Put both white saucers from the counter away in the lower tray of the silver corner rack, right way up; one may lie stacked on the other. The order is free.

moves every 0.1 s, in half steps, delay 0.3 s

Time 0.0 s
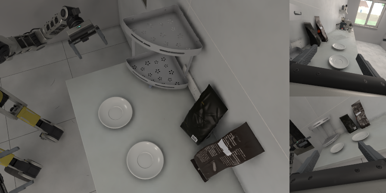C564 R409701282587507550547526415110e333761274 L455698395555507416416509446110e371741441

hold
L492508501504500499500
L478520500513502498500
L462534498521504495500
L452544498528504493485
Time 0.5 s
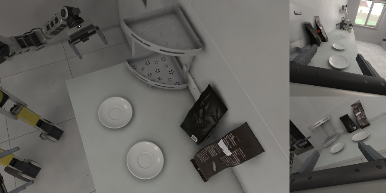C564 R409701282587507550547526415110e333761274 L455698395555508417416510446110e370741441

L450548495532506491500
L455548492534508492475
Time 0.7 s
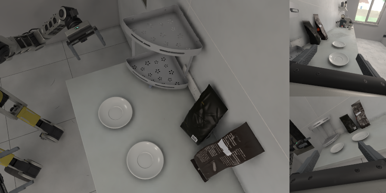C564 R409701282586507550547526415110e333761274 L451702395554513417416515448110e367742441

L463546492534510490500
L469544491532510489485
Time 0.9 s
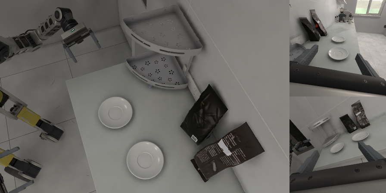C564 R409701282586507550547526415110e333761274 L444708394552523418415526453082e362743440

L476540488532510489500
L482536485532510489485
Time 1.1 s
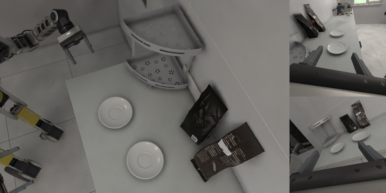C564 R409701282586507550547526415110e333761274 L441712394551530419415533459081e359743440

L491534482532512489500
L497532481532512489485
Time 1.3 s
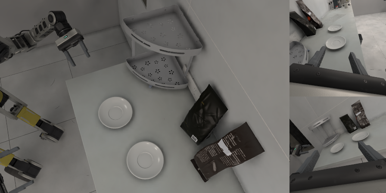C564 R409701282586507550547526415110e333761274 L438717392550537422415541466066e356743440

L503530480531514487500
L508526477529514487500
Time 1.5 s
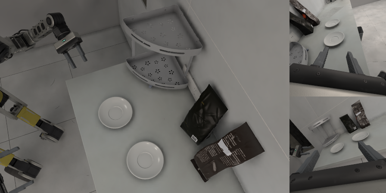C564 R409701282586507550547526415110e333761274 L437721390548547425416550478038e356742442

L515524474529514487500
L521522473529514485500
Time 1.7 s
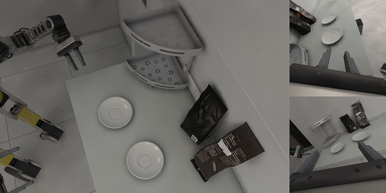C564 R409701282586507550547526415110e333761274 L437724388546551428418555486036e357740443

L527520470527516484500
L534518469527516484500
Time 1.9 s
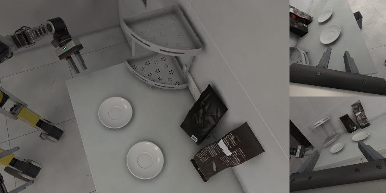C564 R409701282587507550547526415110e333761274 L439727385545558432421561499036e360738445

L540516466525516482500
L547516465524518480500
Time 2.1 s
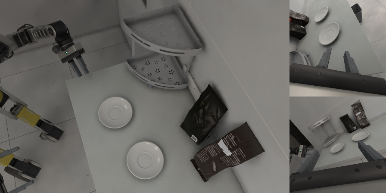C564 R409701282587507550547526415110e333761274 L443729381545562436425565511036e364735447

L551516464522518479500
L551518460518518477500
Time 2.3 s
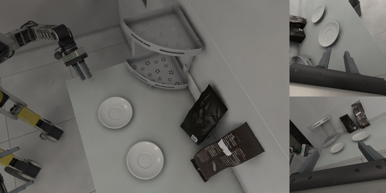C564 R409701282587507550547526415110e333761274 L446731378545565438429568519036e371731449

L550520460517518474500
L547522463513520474500
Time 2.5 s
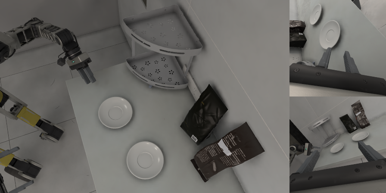C564 R409701282587507550547526415110e333761274 L453733373546567441438572533036e378726451

L535522472508516477500e527484497
L521520481503512482500
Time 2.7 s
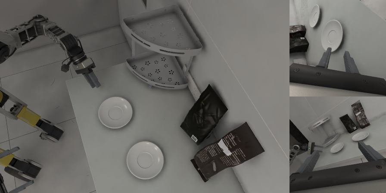C564 R409701282587507550547526415110e333761274 L458736369548566442448575541036e383722451

L508514489502508488500
L503506494
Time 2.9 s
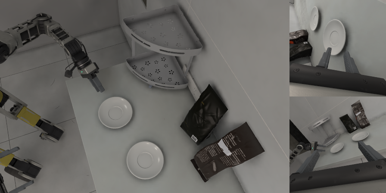C564 R409701282587507550547526415110e333761274 L462738366550563441457577546036e387720451

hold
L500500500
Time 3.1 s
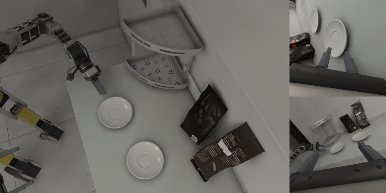C564 R409701282587507550547526415110e333761274 L462739365551562440461578548036e387720450

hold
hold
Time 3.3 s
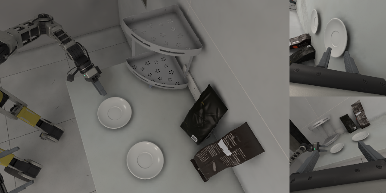C564 R409701282587507550547526415110e333761274 L463739365551562440461579548036e387720450

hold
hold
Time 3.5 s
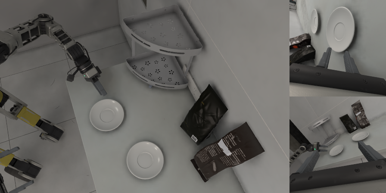C564 R409701282586507550547526415110e333761274 L462739365551562440461579548036e387720450

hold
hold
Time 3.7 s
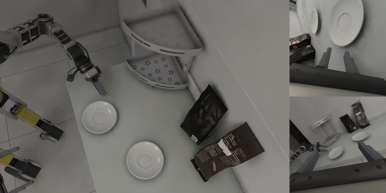C564 R409701282586507550547526415110e333761274 L462739365551562440461579548036e387720450

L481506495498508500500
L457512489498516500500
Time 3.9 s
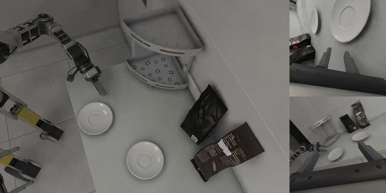C564 R409701282586507550547526415110e333761274 L462739365551562440461579548036e387720450

L444518484500520500500
L443520480500522500500
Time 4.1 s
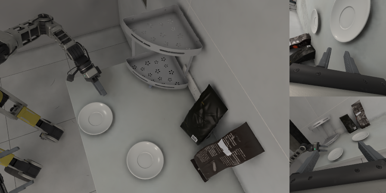C564 R409701282586507550547526415110e333761274 L459740364548561438463579549036e386721451

L449522477500520500500
L460522475500518502500
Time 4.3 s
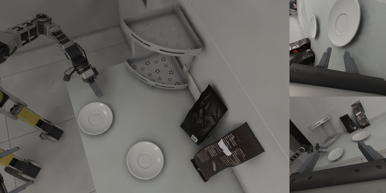C564 R409701282586507550547526415110e333761274 L453742363543561434467579552036e383722451

L478520474502512502500
L493516472500508500500
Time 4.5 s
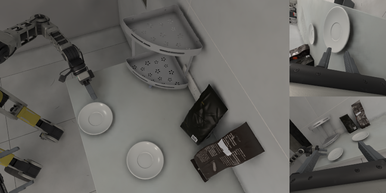C564 R409701282586507550547526415110e333761274 L448745360539561431470579554036e380723452

L502510476
L507504481
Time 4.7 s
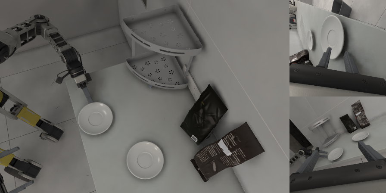C564 R409701282586507550547526415110e333761274 L446746358536562430472579555036e381723451

L506500489
hold
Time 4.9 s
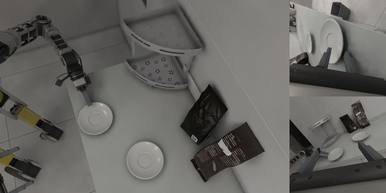C564 R409701282586507550547526415110e333761274 L447748354535561429473579555036e383724450

L500500500
L500500500500500500464
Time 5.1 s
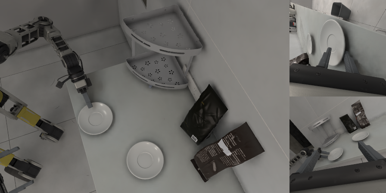C564 R409701282587507550547526415110e333761274 L447748353535561429473579555036e385724449

hold
hold
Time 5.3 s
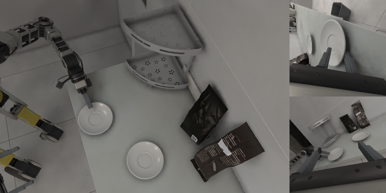C564 R409701282587507550547526415110e333761274 L447748353535561429473579555036e385724449

hold
hold
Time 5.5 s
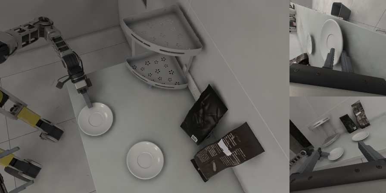C564 R409701282586507550547526415110e333761274 L447748353535561429473579555004e385724449

hold
L509482508502492500500
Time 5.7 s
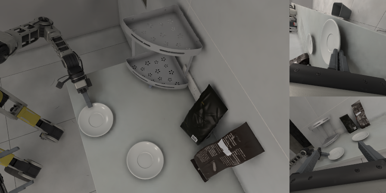C564 R409701282586507550547526415110e333761274 L447747353535561429473579555003e385725449

L521460518502482500500
L545444534502472500500
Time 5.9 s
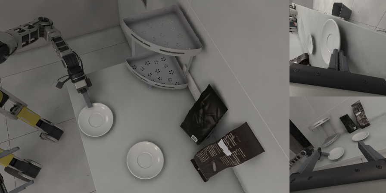C564 R409701282586507550547526415110e333761274 L447747353535561429473580554003e384725449

L565438548500466500500
L577444560498462500500
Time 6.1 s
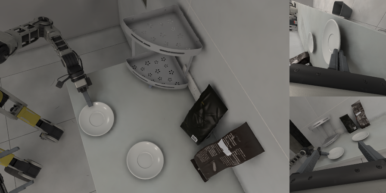C564 R409701282586507550547526415110e333761274 L449744355539562432469579554003e385723450

L581454563498462498500e516478503
L579464558498462498500
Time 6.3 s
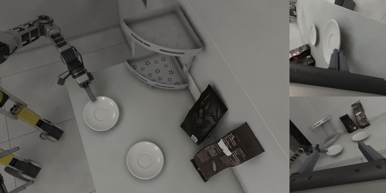C564 R409701282586507550547526415110e333761274 L456737360547563438462578550003e387721450

L576470556500462498500
L570476553500462498500
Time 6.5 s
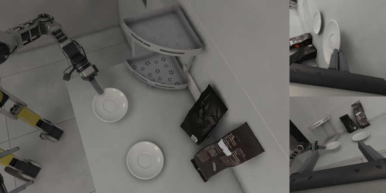C564 R409701282586507550547526415110e333761274 L465732367556562445456578543003e389719450

L565480548498462500500
L560484543498464500500
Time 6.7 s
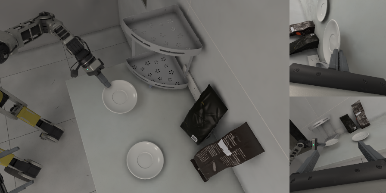C564 R409701282587507550547526415110e333761274 L473729374563562454450578537003e392716450

L556484538500464498500
L551488533500462498500
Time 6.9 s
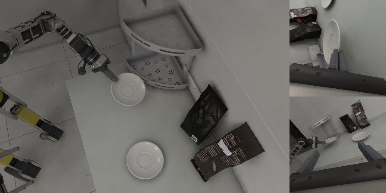C564 R409701282587507550547526415110e333761274 L480727379569562464445578529003e395715449

L546490530500462498500
L540492525498462498500
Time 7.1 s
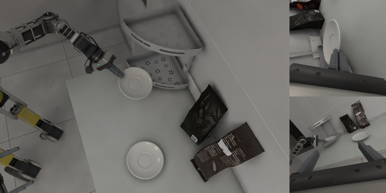C564 R409701282587507550547526415110e333761274 L487725384574562474441578521003e398716446

L537494523498462498500
L533496520500464498500
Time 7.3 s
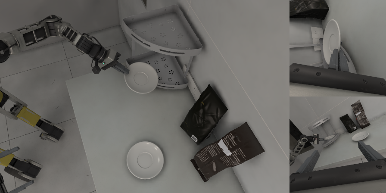C564 R409701282587507550547526415110e333761274 L492725387577562485439578512003e402718442

L530498517500464498500
L526500513500462500500
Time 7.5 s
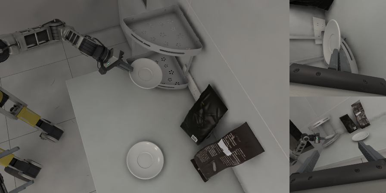C564 R409701282587507550547526415110e333761274 L497724390578562499438578501003e406720438

L525500510500462500500
L523500510500464498500
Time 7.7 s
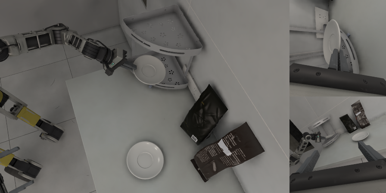C564 R409701282587507550547526415110e333761274 L500724392578562510439578492003e410722433

L520502512500464498500
L522504512500464498500
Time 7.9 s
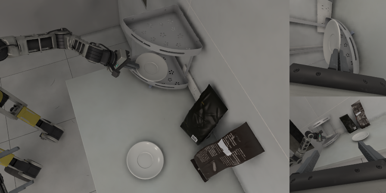C564 R409701282587507550547526415110e333761274 L503724393575562522440578483003e414723427

L524506512500464498500e528492456
L522504514500472498500
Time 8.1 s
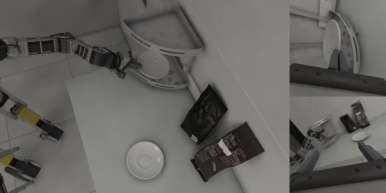C564 R409701282587507550547526415110e333761274 L504724394573562529442578477003e417724421

L518502515500480498500
L509500508500490500500
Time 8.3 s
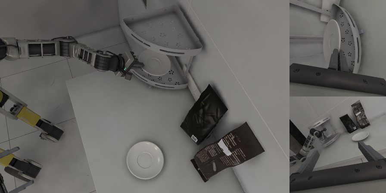C564 R409701282587507550547526415110e333761274 L507725396568562539446578469003e420723416

hold
L500498500
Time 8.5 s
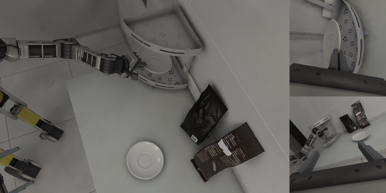C564 R409701282587507550547526415110e334761274 L509726398564562545449578464003e422722413

hold
L502502502502500498500
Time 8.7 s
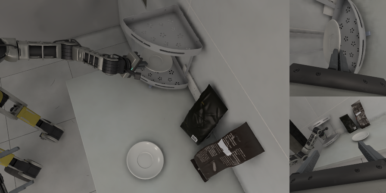C564 R409701282587507550547526415110e334761274 L510726398564562545449578464003e423722412

L513510508
L524522514500500498500
L524538512
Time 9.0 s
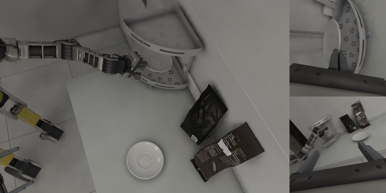C564 R409701282586507550547526415110e334761274 L510726398564562546449579464003e423722413

L517548509
L509546506
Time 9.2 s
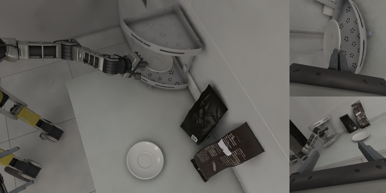C564 R409701282586507550547526415110e334761274 L512727399564562546450579465003e423722412

L504538503
L502530502
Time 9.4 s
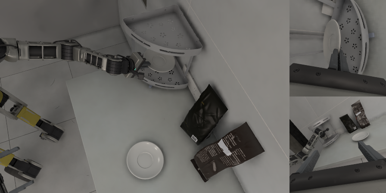C564 R409701282586507550547526415110e334761274 L514734400564562545450579464003e422724412

L500522500
L500510500
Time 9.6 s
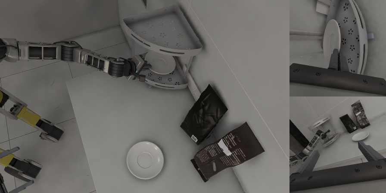C564 R409701282586507550547526415110e334761274 L515737401564562545450579464003e421725412

hold
L500500500
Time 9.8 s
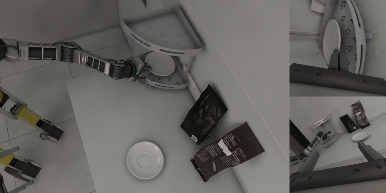C564 R409701282586507550547526415110e334761274 L515741401564562545450579464003e420726412

hold
L500500500500500500513
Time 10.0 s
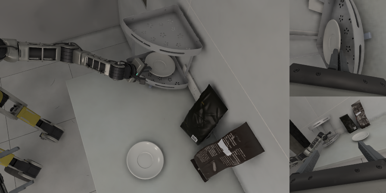C564 R409701282586507550547526415110e334761274 L515741401564561546450579464003e420727412

hold
hold
hold
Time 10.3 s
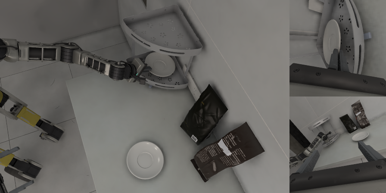C564 R409701282586507550547526415110e334761274 L515741401564561546450579464004e420727412

L500502500500500502506
L498506500492500511500
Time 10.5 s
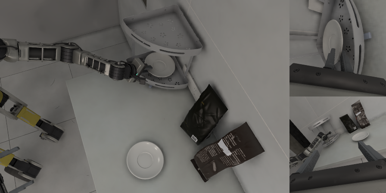C564 R409701282586507550547526415110e334761274 L515741401564561546450579464016e420726412

L498510500484500522500
L498512498481500525500e517478487
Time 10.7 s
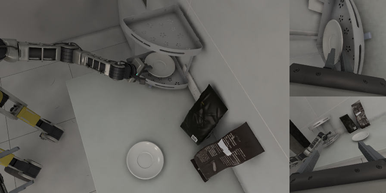C564 R409701282586507550547526415110e334761274 L515742401563563545449578464022e420726412

L498514498481500525500e519474485
L498512498483500526500
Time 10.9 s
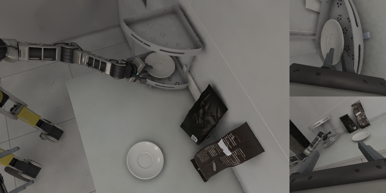C564 R409701282586507550547526415110e334761274 L515743401557571540442570459022e421725411

L498510498484500524500
L498506498489500514500
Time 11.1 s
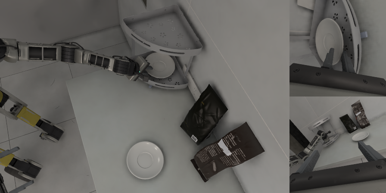C564 R409701282587507550547525415110e333761274 L515744401552577537437564455022e423722409

hold
hold
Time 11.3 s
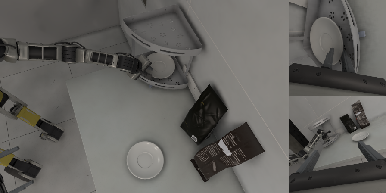C564 R409701282587507550547526415110e333761274 L515745400543585531431553451022e425720407

hold
L493486495
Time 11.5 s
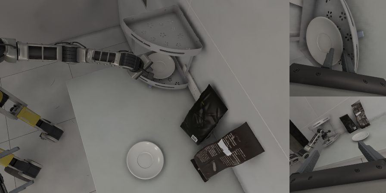C564 R409701282586507550547526415110e333761274 L514745400543585530430552451022e426719406

L486468489
L480448486
L475438479500502500500
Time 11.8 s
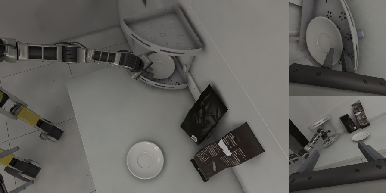C564 R409701282586507550547526415110e333761274 L514744400543585530430552451022e426719406

L472450451503514496500
L471470422506524491500e496514497
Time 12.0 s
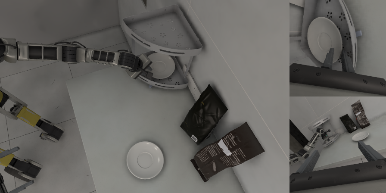C564 R409701282586507550547526415110e333761274 L512739398543585530431553451022e426719407

L474488404506528489500e496518489
L479498399506526491507e498518475
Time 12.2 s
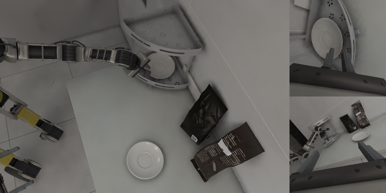C564 R409701282586507550547526415110e333761274 L509734396544585530430553452022e426718407

L483502396504526490500e499516467
L483504396504528490507
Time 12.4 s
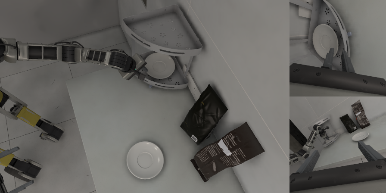C564 R409701282586507550547526415110e333761274 L506731383552581526427558463022e425721406

L481504395504528490500
L481506395502528490500
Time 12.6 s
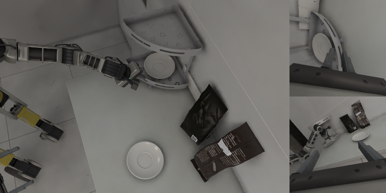C564 R409701282586507550547526415110e333761274 L504731375556580523426560469029e425722402

L481506395502528490500
L481506395502530490500e498510467
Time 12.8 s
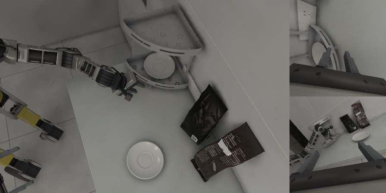C564 R409701282586507550547526415110e333761274 L502732363561577518426564478036e425724398

L479506395500532490500e497508469
L479508395500532490500e495508469
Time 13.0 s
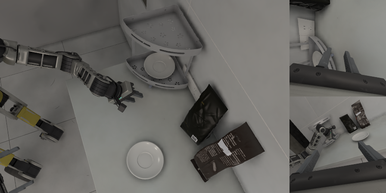C564 R409701282587507550547526415110e333761274 L500732349566574511427567489036e425726394

L477512395500532490500e494510466
L477512395498532489500e494510466
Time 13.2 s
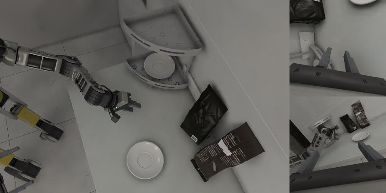C564 R409701282587507550547526415110e333761274 L498733337570571503429570497036e425727390

L477516399498534489500e491512470
L478520405498532489500e490512474
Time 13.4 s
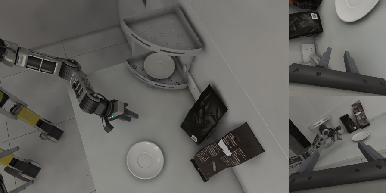C564 R409701282587507550547526415110e333761274 L495734326573568494432573506036e424727386

L482522426497526491500
L490520450497518495500
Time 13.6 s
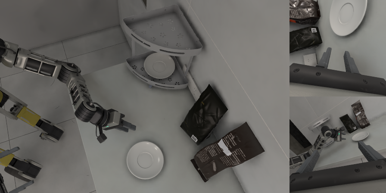C564 R409701282587507550547526415110e333761274 L493735317574566487435575512036e423729383

L496512475498510498500
hold
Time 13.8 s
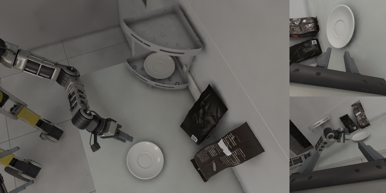C564 R409701282587507550547526415110e333761274 L491738307574563478439577519036e422730380

hold
hold
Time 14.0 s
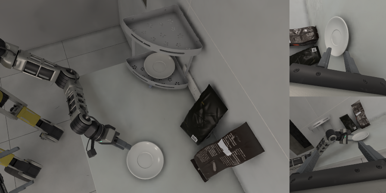C564 R409701282586507550547526415110e333761274 L490740302574562473442579522036e422731379

L500500500
L500504500
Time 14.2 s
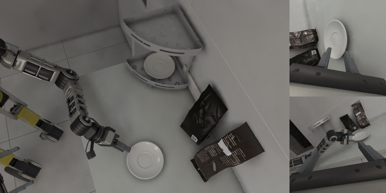C564 R409701282587507550547526415110e333761274 L490740302574562473442579522036e422731379

L503518496
L505534493
L512536490
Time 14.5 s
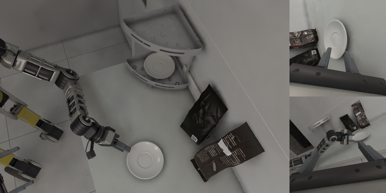C564 R409701282586507550547526415110e333761274 L490741302574562473442579522036e421731379

L520528489
L524514490
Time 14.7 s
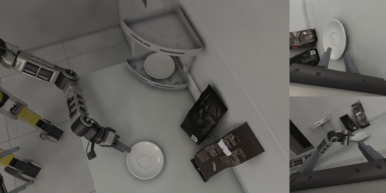C564 R409701282586507550547526415110e333761274 L491745301574562473442578522036e421732379

L522504492
L513500496
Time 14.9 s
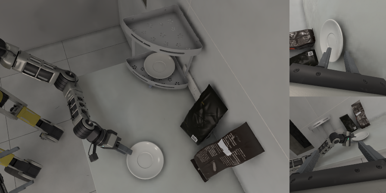C564 R409701282586507550547526415110e333761274 L493747300574562473442578522036e420732377

L504500499
hold
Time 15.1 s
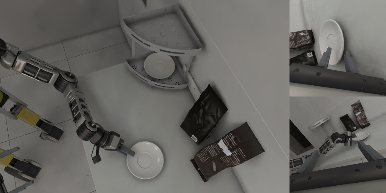C564 R409701282587507550547526415110e333761274 L496748300574562473442578522036e421731376

L500500500498500500464
hold
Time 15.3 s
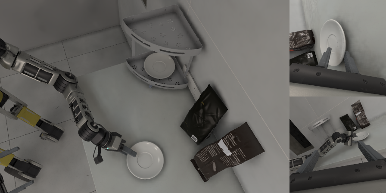C564 R409701282586507550547526415110e333761274 L496748299574562473442579522036e421731375

L500500500500500500500
hold
hold
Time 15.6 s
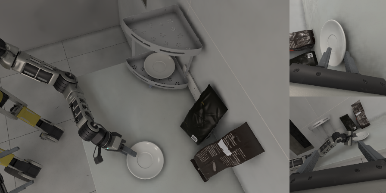C564 R409701282586507550547526415110e333761274 L496748299574562472442579521022e421731375

hold
L501484508502494502500
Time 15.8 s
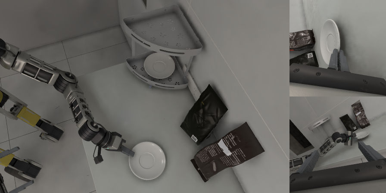C564 R409701282586507550547526415110e333761274 L496747299574561472443579521003e421731375

L503464521502488502500e512482502
L510452550500480502500
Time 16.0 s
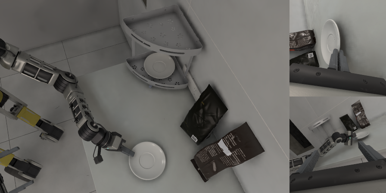C564 R409701282586507550547526415110e333761274 L496747299574561472443579521003e421731375

L515446576500474498500
L519452592500470498500
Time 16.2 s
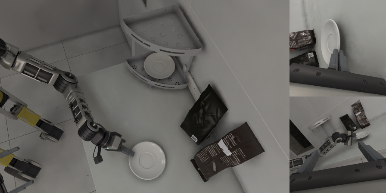C564 R409701282586507550547526415110e333761274 L496744301575562476441578519003e422730376

L518462598498468498500e509494540
L517472604500470498500e506494546
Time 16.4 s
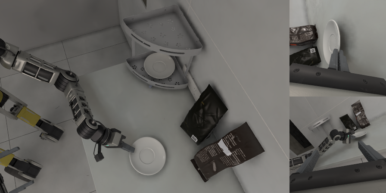C564 R409701282586507550547526415110e333761274 L498739309576562483439578513003e423728378

L516476606500470498500e504496545
L515480604500470500500e502496545
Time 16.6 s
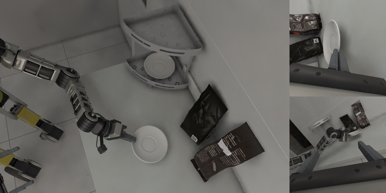C564 R409701282586507550547526415110e333761274 L499735320578562492438578506003e424728383

L515484604500472500500e500496545
L514482606500472498500e498496544
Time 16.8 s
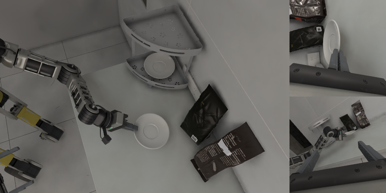C564 R409701282586507550547525415110e333761274 L501732332578562501438579499003e424727388

L512484606500470498500e499496542
L513486604500470498500e499494540
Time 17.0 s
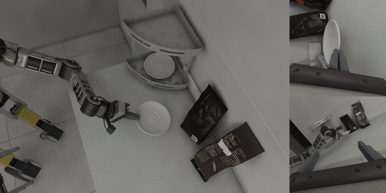C564 R409701282586507550547526415110e333761274 L502731340578562508438578494003e424727393

L512486606500470498500e497492540
L510488605500470500500e496490538
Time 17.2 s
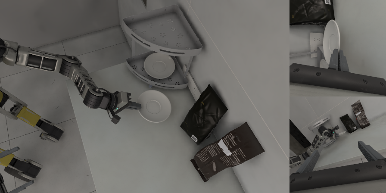C564 R409701282586507550547526415110e333761274 L504729352577562516439578487003e424726397

L511490603502472500500e496490536
L513492602502472498500e496490534
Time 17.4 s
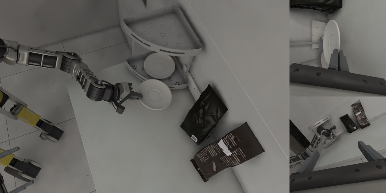C564 R409701282586507550547526415110e333761274 L505727366574562527442579478003e424725402

L514494598500472498500e497490530
L513496577500478498500e498490522
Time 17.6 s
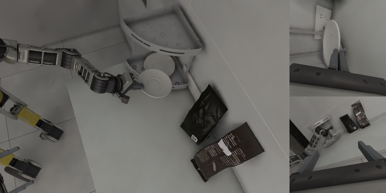C564 R409701282586507550547525415110e333761274 L506726375571562533443578473003e423724405

L511500553500486498500
L505500527500492500500
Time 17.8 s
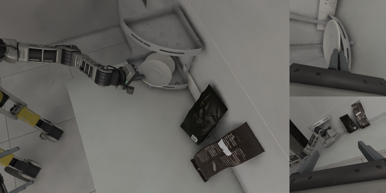C564 R409701282586507550547526415110e333761274 L508726389566562542448578467003e423723409

hold
L500498498502500498500
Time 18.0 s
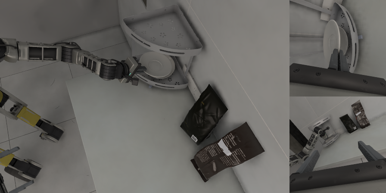C564 R409701282586507550547526415110e333761274 L509726394564562545450578464003e423722410

L500498498
hold
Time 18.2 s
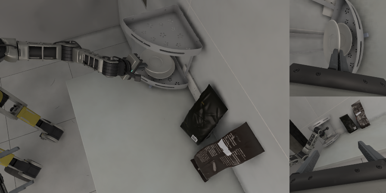C564 R409701282586507550547526415110e333761274 L509726396563563546450578462003e423722410

L502500500
L512506510
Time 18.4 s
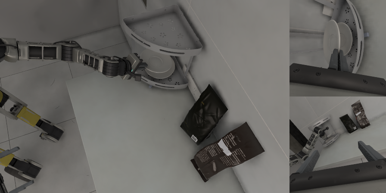C564 R409701282586507550547526415110e333761274 L510726396563562547450579463003e423722410

L525512519
L527526521
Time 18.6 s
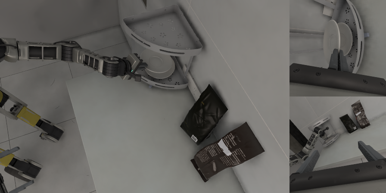C564 R409701282586507550547526415110e333761274 L510726396563562547450579463003e423722410

L522538514
L513540508
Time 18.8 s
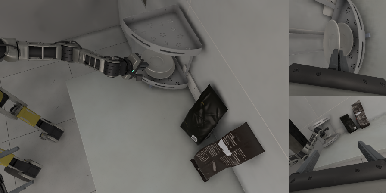C564 R409701282586507550547526415110e333761274 L513728399563562547450579463003e423722410

L504532503
L500526502
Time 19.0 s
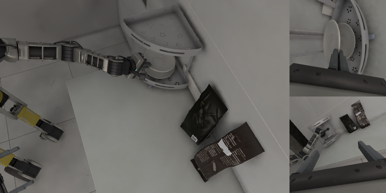C564 R409701282587507550547526415110e333761274 L515732400563562547450578463003e423723410

L500520500
L500510500
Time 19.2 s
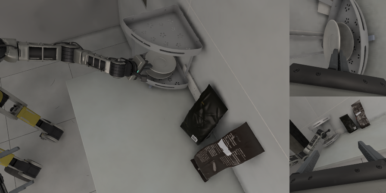C564 R409701282586507550547526415110e333761274 L516736400563562547450579463003e422724410

hold
hold
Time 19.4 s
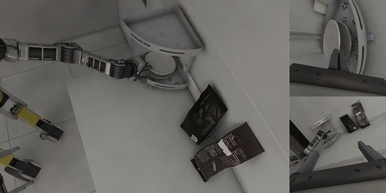C564 R409701282586507550547526415110e333761274 L516738400563562547450579463003e422725410

hold
L500500500500500502513
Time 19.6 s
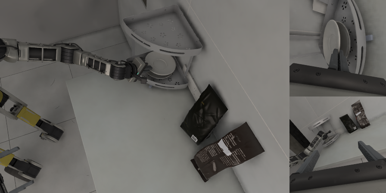C564 R409701282586507550547526415110e333761274 L515738400563561547451579463003e421725410

hold
hold
hold
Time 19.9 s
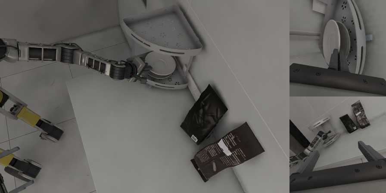C564 R409701282586507550547526415110e333761274 L515738400563562547450579463014e421725410

L500502500495500503506
L498506498490500512500
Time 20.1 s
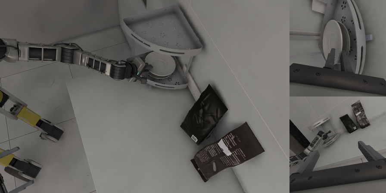C564 R409701282586507550547526415110e333761274 L516738400563562547450578463016e422725410

L498506498484500520500
L496508497484500524500
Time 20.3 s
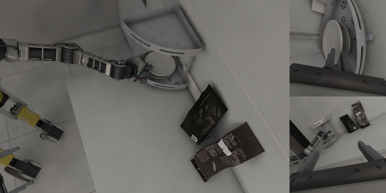C564 R409701282586507550547526415110e333761274 L515739400561564545448576462022e422725410

L493510495484500524500e514478490
L489510492484500522500
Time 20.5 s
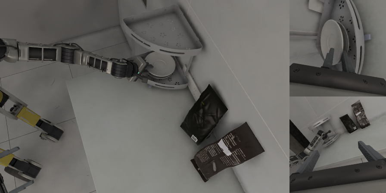C564 R409701282586507550547526415110e333761274 L515739400557570542444571458022e423724408

L491506494487500516500
hold
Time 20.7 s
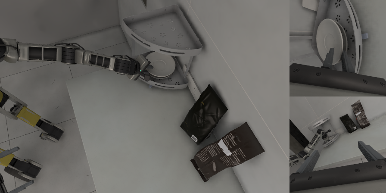C564 R409701282586507550547526415110e333761274 L515741399551578538438563454022e425721407

hold
L500502500
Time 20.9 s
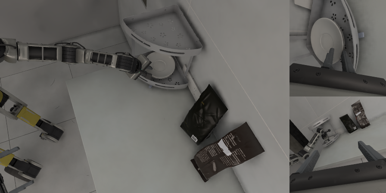C564 R409701282586507550547526415110e333761274 L514741399546582534434557451022e425720406

hold
hold
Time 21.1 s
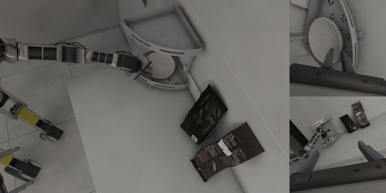C564 R409701282586507550547526415110e333761274 L513741399545583533433556451022e426720406

L492486497
L485470491
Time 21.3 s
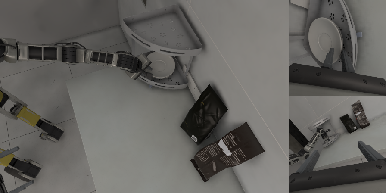C564 R409701282586507550547526415110e333761274 L513742399545583533433556451022e426720406

L482452487
L479440482500500500529
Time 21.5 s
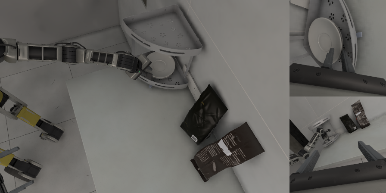C564 R409701282586507550547526415110e333761274 L512740398545583533433556451022e426720406

L465438470505504497500
L451444455508510491540
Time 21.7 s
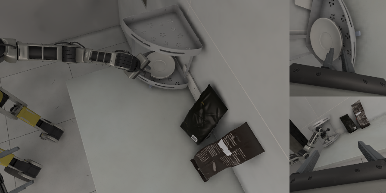C564 R409701282586507550547526415110e333761274 L511736397545583533434556451022e426719406

L444460448511516486529e487518518
L446474446511520482540
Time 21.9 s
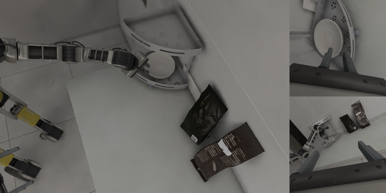C564 R409701282586507550547526415110e333761274 L506727392548581534434559453065e426718406

L457488456509516485500
L473496469506510489500
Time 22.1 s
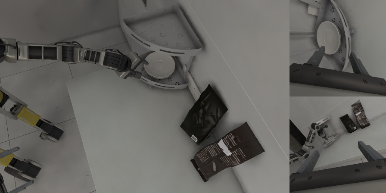C564 R409701282586507550547526415110e333761274 L500723387555576533435565460094e425720408

L487500483503506494500
hold
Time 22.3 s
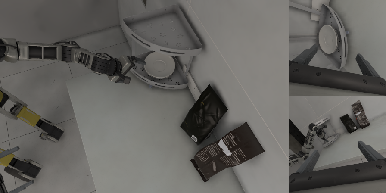C564 R409701282586507550547526415110e333761274 L496722383560573533436568465110e423722409

L500500500
hold
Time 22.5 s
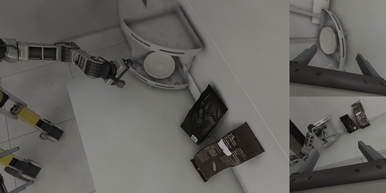C564 R409701282586507550547526415110e333761274 L495722381563571532437571467110e423724410

hold
hold
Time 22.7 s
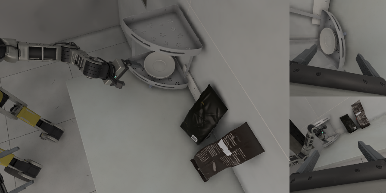C564 R409701282586507550547526415110e333761274 L495722381563571532437571468110e423724410

hold
hold
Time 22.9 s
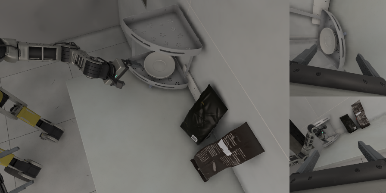C564 R409701282586507550547526415110e333761274 L495722381563571532437570468110e423724410

hold
hold
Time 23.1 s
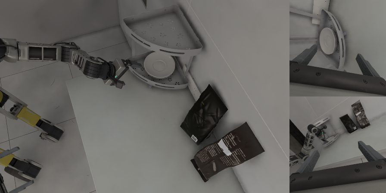C564 R409701282586507550547526415110e333761274 L495722381563571532437570468110e423724410

hold
hold
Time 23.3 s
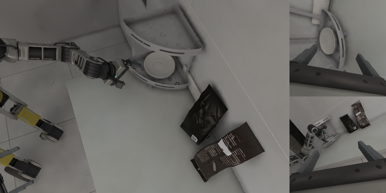C564 R409701282586507550547526415110e333761274 L495722381563571532437570468110e423724410

hold
hold
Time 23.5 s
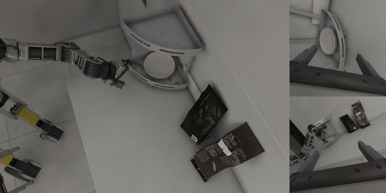C564 R409701282586507550547526415110e333761274 L495722381563571532437570468110e423724410

done
